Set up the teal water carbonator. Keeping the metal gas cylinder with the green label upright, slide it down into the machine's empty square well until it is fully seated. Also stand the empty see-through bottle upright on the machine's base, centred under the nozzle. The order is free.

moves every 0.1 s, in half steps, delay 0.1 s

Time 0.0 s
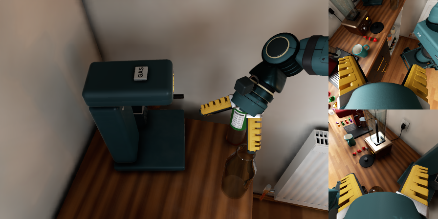C553 R524624324440562450429487569087e612565296 L558641172472567568595530510087e646574160

hold
R505498507500502500500
R515496517497506500500
R531492535495514503500
R548490553492524504500
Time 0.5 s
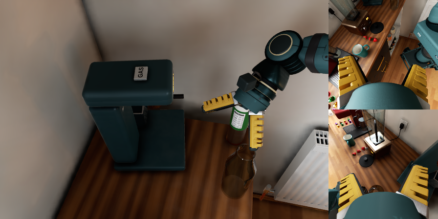C553 R526624327438561451431487571087e613565295 L558641172472567568595530510087e646574160

R559492564492530504500
R564498571492532504500
R566506572492534504500
R564512568490534503500
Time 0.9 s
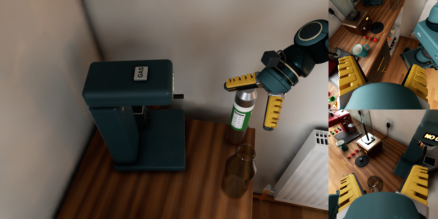C553 R539622340427557462448490585087e617564293 L558641172472567568595530510087e646574160

R565520563492536501500
R561528555494536501500
R558536553494536501500e492500497
R556542549494536498500e486500502
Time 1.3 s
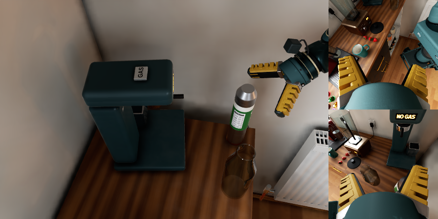C553 R552627353418554479472495596087e618564292 L558641172472567568595530510087e646574160

R554546548494536498500
R550548544496536499500
R542550538496536502500
R534550531498536503500
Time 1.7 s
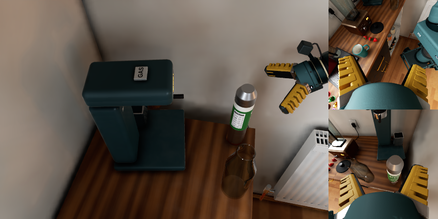C553 R563637363416554499498499600087e615564293 L558641172472567568595530510087e646574160

R521544519499528502500
R509534507499520502500
R502520501502512501500
R498508499502506501500
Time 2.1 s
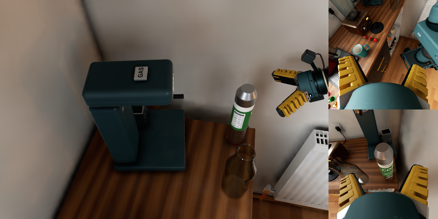C553 R566645367416552514516501599087e613565296 L558641172472567568595530510087e646574160

hold
hold
R496500502
R483508505
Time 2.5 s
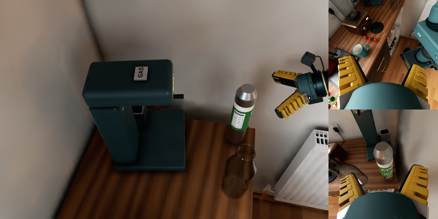C553 R566646366416552515518500598087e614565296 L558641172472567568595530510087e646574160

R467520510
R448532515
R436540516
R442538513
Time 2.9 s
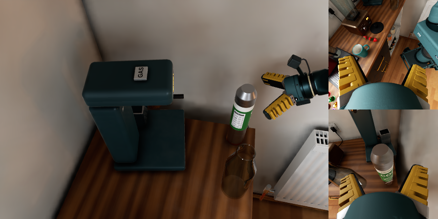C553 R558650369416552515518500598087e610566300 L558641172472567568595530510087e646574160

R455530508
R468520505
R475516503
R485510503
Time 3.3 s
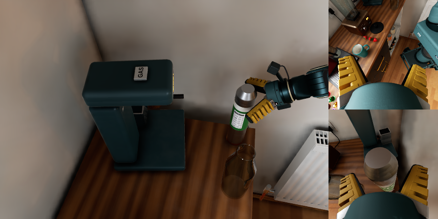C553 R549656370416552515518500598087e603569306 L558641172472567568595530510087e646574160

hold
hold
R503498500500500500460
R500500500500500500460
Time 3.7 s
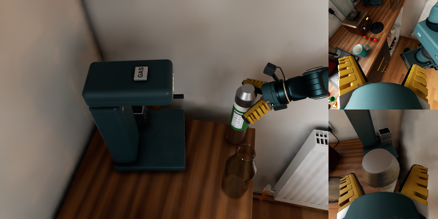C553 R548657371416552515518500598087e602570308 L558641172472567568595530510087e646574160

R500500500500500500460
hold
R500500500500500500460
R500498500500500500490
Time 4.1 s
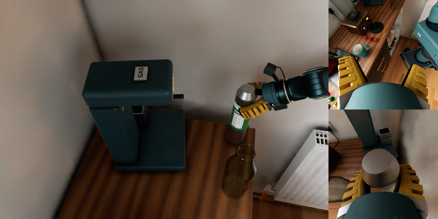C553 R548657371416552515518500598055e602570308 L558641172472567568595530510087e646574160

R500498500500500500490
R500498500500500500490
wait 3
R503498500
hold
hold
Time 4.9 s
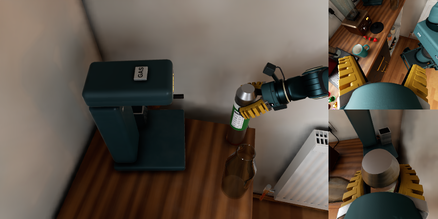C553 R548657371416552515518500598055e602570308 L558641172472567568595530510087e646574160

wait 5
R501496498
hold
hold
R500482500
R496466502
R484448508
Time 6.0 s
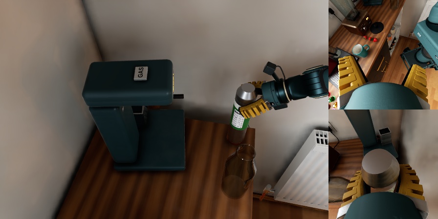C553 R548655371416552515518500598055e602569307 L557641172472567568595530510087e646574160

R470436512
R446436521
R427442529502498501500
R413454533
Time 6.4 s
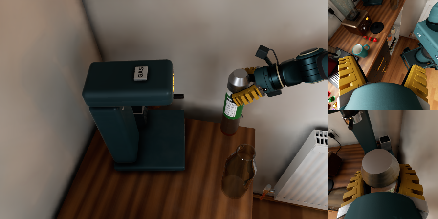C553 R541645374416552515518500598055e606568304 L558641172472567568595530510087e646574160

R409462535
R406466536
R410468537
R423468536502504501500
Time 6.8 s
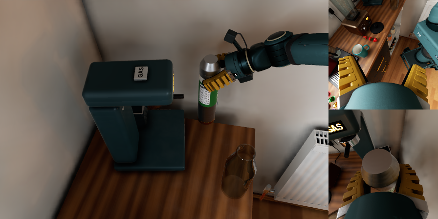C553 R520637382416552514516500599055e598571309 L558641172472567568595530510087e646574160

R440468534502506501500
R465470528502508501500
R481474521499508502500
R482476519499506502500
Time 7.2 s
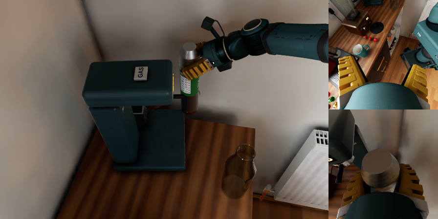C553 R508631388416552517520500598055e591574313 L558641172472567568595530510087e646574160

R471476521
R447478522503496500500
R426478521502488501500
R410480518502484501500
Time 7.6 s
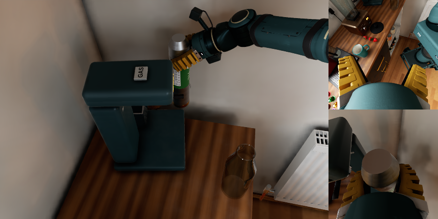C553 R499627393416552517520500598055e586577316 L558641172472567568595530510087e646574160

R402484515500482500500
R401488509502484501500
R401490504502486501500
R414494496500490503500
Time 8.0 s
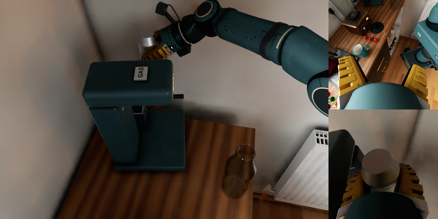C553 R478625396415552506507500600055e572590324 L558641172472567568595530510087e646574160

R431496491500492503500
R447496489
R459498488502498501500
R469500488
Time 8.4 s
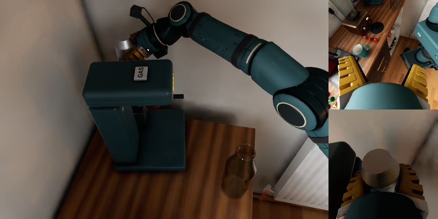C553 R464626394414552502502500600055e561603328 L558641172472567568595530510087e646574160

R477498490
R489496494
hold
hold
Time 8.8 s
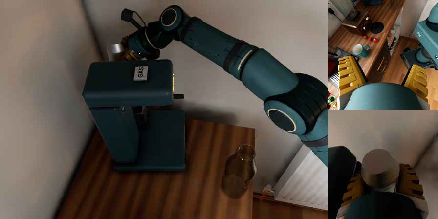C553 R459627392414551502502500600055e558608329 L557641172472567568595530510087e646574160

hold
R503502500498500499500
R502508501
R502512501
R501510498
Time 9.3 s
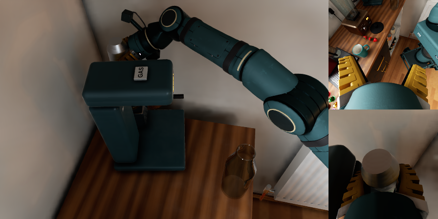C553 R459628392415552501502501600055e558608329 L558641172472567568595530510087e646574160

R502508497
R504510498
R503514500
R503520500
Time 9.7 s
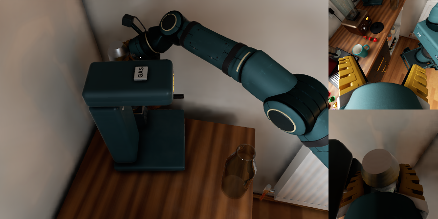C553 R459631392414552501502500600055e558608329 L558641172472567568595530510087e646574160

R502528497
R504532498
R503536500
R503538500
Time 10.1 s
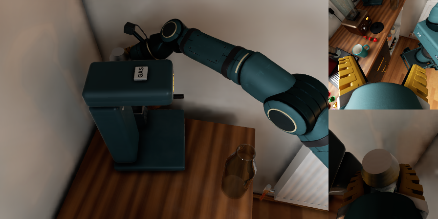C553 R459637392414552501502500600055e558608329 L557641172472567568595530510087e646574160

R501538498
R502534497498500499500
R504526498
R504520498
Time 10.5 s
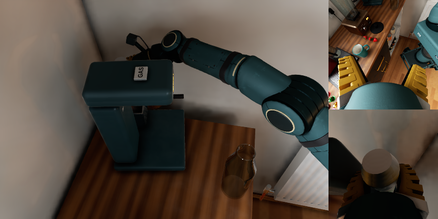C553 R459646392415552501502501600055e557609330 L557641172472567568595530510087e646574160

R503512500
R503510500
R503506500
R503504500
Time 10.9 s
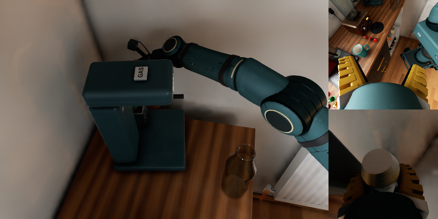C553 R459651392415552501502501600055e557610330 L557641172472567568595530510087e646574160

hold
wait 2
R503496500
hold
hold
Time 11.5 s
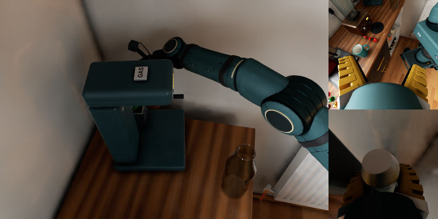C553 R459651392414552501502501600055e557610330 L558641172472567568595530510087e646574160

hold
R503496500500500500500
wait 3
R501498498500500500510
R501498498500500500509
hold
hold
R500500500
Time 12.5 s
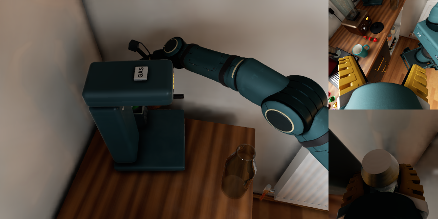C553 R459651392414551501502501600066e557610330 L558641172472567568595530510087e646574160

hold
R503504500
R518502499501500498500
R536500500
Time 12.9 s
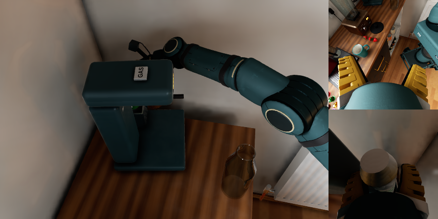C553 R460651392414552501502501600067e557610330 L558641172472567568595530510087e646574160

R547498501
R554498502
R560498501
R566498493499498502500
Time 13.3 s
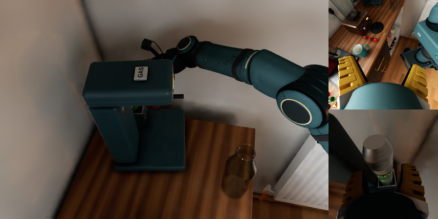C553 R470651393415552502502500600067e563603329 L558641172472567568595530510087e646574160

R577500474499496507500
R586502455500492510503
R588504442500490513500
R586504435500490516506
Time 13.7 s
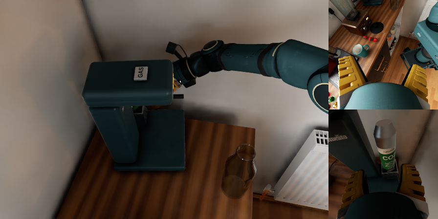C553 R487651386412547499499500600067e573592327 L558641172472567568595530510087e646574160

R583502433499490517500
R583496436498488519510
R585486437500484520500
R586476438498484522504
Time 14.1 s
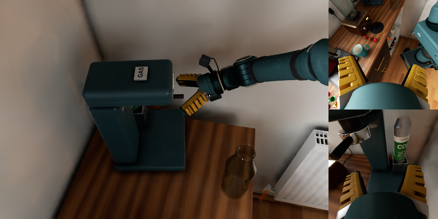C553 R502651374407537493493500600078e584581321 L558641172472567568595530510087e646574160

R584464441497482523500
R582460444499482524503
R584464441497482526500
R585472437495484526500
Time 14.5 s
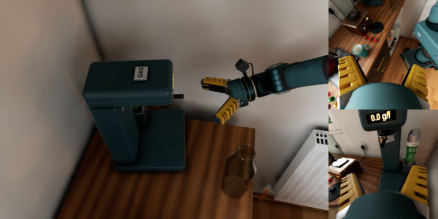C553 R523643360404519481481498598085e592575315 L558641172472567568595530510087e646574160

R583482436493484525500
R581488432493486522500
R581494432493486522500
R580498430490486523500
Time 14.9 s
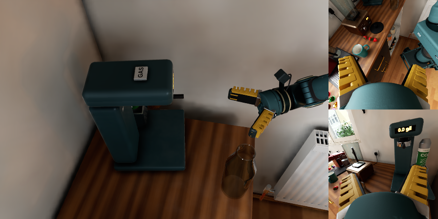C553 R540639347404501472472498596085e598572311 L558641172472567568595530510087e646574160

R572502437490488520500
R559504447492490517500
R538502464496492512500
R520502480
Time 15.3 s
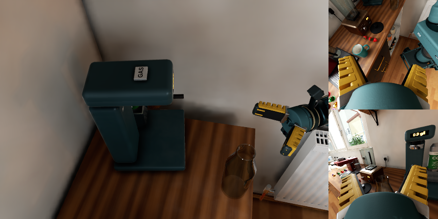C553 R554640334407487467466499594085e599571311 L558641172472567568595530510087e646574160

R508502493499496502500
hold
R500500500
hold
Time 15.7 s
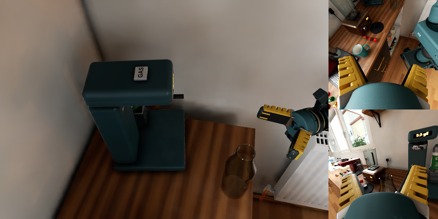C553 R556640333408485465465499594085e599572312 L558641172472567568595530510087e646574160

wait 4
R499502502
hold
hold
hold
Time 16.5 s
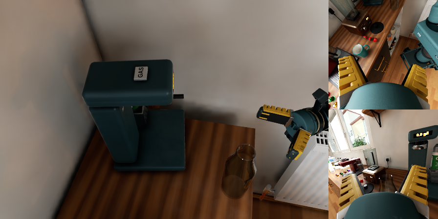C553 R556640333408485465464500593085e598572312 L558641172472567568595530510087e646574160

R487510495
R470522487499500502500
R454536481
R445544480
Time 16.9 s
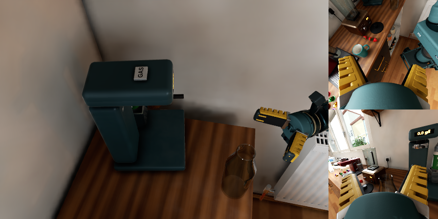C553 R553642332408485465464499593085e597573313 L558641172472567568595530510087e646574160

R452540483
R464530484
R473522489
R481518492
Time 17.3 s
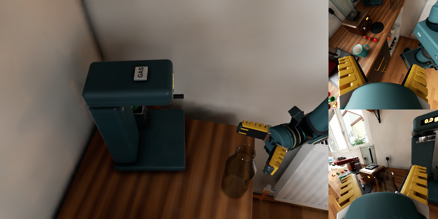C553 R543650328408484465464500593085e590578319 L558641172472567568595530510087e646574160

R488512496
hold
hold
R500498500498500499460
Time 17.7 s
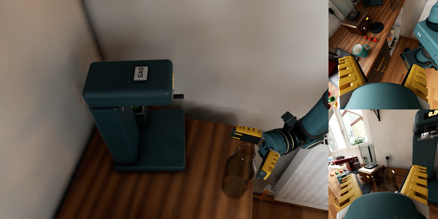C553 R540653327408484465464500593085e588579320 L558641172472567568595530510087e646574160

R500500500498500499460
R500500500500500500460
hold
hold
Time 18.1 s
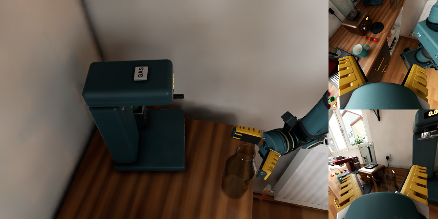C553 R540653327408484465464500593085e588579320 L558641172472567568595530510087e646574160

R500500500500500500460
R500500500500500500476
hold
hold
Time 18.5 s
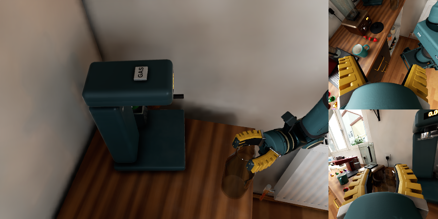C553 R540653327408484465464500593045e588579320 L558641172472567568595530510087e646574160

hold
hold
hold
R498482503
R493464509500502500500
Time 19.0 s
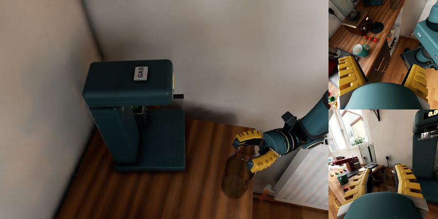C553 R540653327408484465464500593044e588579320 L558641172472567568595530510087e646574160

R482456524500504500500
R468458541500506500500
R450470560500506500500
R438484576500508500500
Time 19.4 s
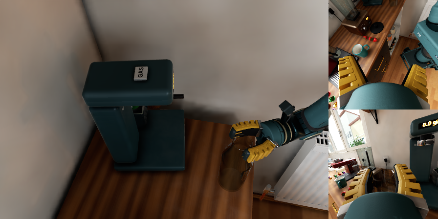C553 R536645331407485467466500594044e592575315 L558641171472567568595530510087e646574160

R434494581500512500500
R433498582500514500500
R435500576500512500500
R436500569500512500500e476526527
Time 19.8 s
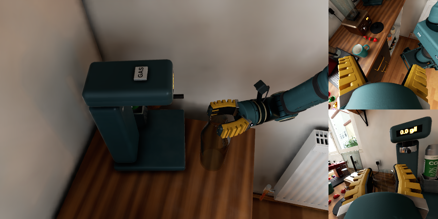C553 R523642348405485473473500596044e587579319 L558641172472567568595530510087e646574160

R448500553
R464500536500506500500
R482500516
hold
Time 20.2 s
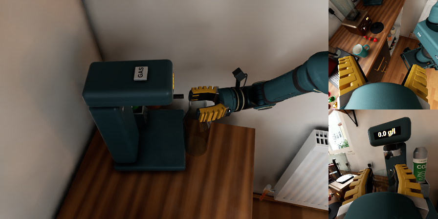C553 R512642359404484478478500597044e583583323 L558641172472567568595530510087e646574160

hold
hold
R484500500500500500509
R466502501500500500504
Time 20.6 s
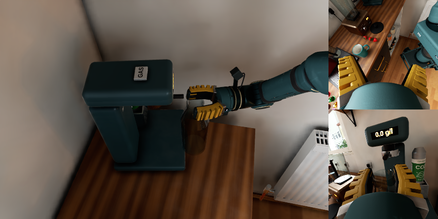C553 R511642360404485479478500598044e583584324 L558641172472567568595530510087e646574160

R445506502
R431508504500500500490
R422508502
R420506501
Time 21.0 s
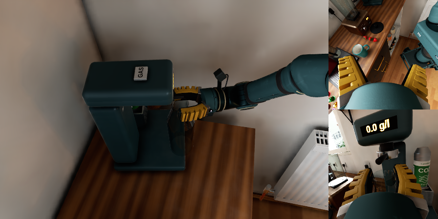C553 R498643360404484478478500597045e579587325 L558641172472567568595530510087e646574160

R433504501
R448502502
R463500502
R474500500
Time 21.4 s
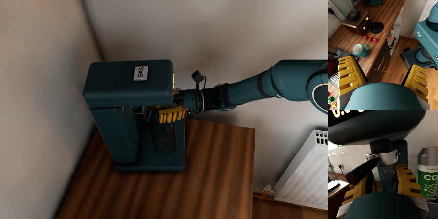C553 R485644361404484478478500597044e573592327 L558641172472567568595530510087e646574160

R487504500
R497508500
R502510501
R502510501
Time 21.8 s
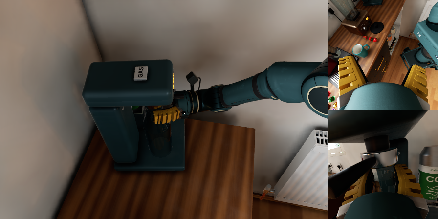C553 R483645361404484478478500598044e571593327 L558641172472567568595530510087e646574160

hold
hold
R500502500500500500521
hold
hold
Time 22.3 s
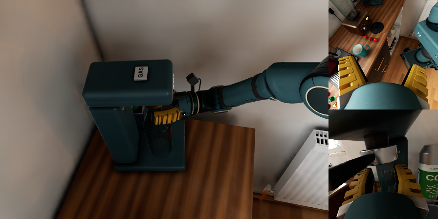C553 R483646361404484478478500598044e570594328 L558641172472567568595530510087e646574160

hold
R503500500
R518498504
R532498507
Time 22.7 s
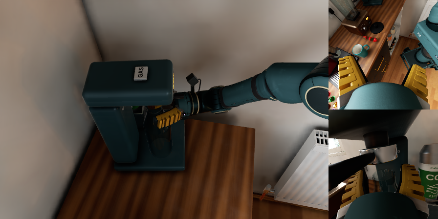C553 R483647361404484478478500598066e570594328 L558641172472567568595530510087e646574160

R547500511
R553500511
R561498510501500498500
R571492510502500497510
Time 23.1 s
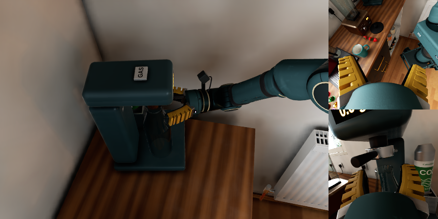C553 R492646363404484478478500598066e574592328 L558641172472567568595530510087e646574160

R585480505502500494500
R593468501502500491519
R594462497501498488500
R584464497501498488516
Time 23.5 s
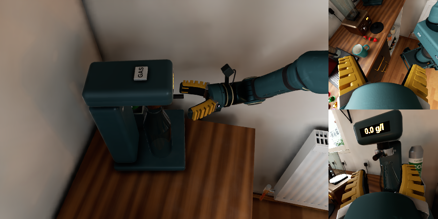C553 R509643364403489479479500598071e582585325 L558641172472567568595530510087e646574160

R559474496502498491500
R535484497502500494500
R514494498
R504498501
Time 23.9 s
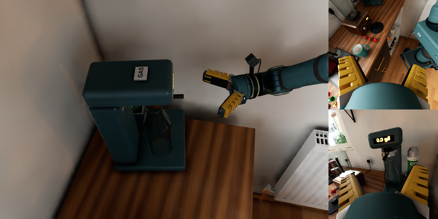C553 R522637363402495479479500598087e589578319 L558641172472567568595530510087e646574160

hold
hold
hold
hold
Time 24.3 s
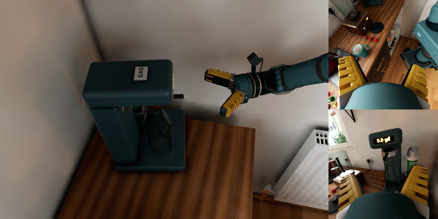C553 R523637363402496479479500598087e590578319 L558641172472567568595530510087e646574160

hold
hold
hold
hold
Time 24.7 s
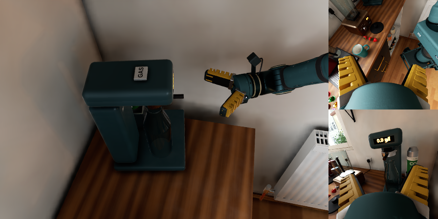C553 R523637363402496479479500598087e590578319 L558641172472567568595530510087e646574160

hold
hold
hold
hold
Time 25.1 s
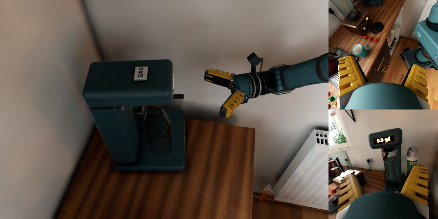C553 R523637363402496479479500598087e590578319 L558641172472567568595530510087e646574160

done
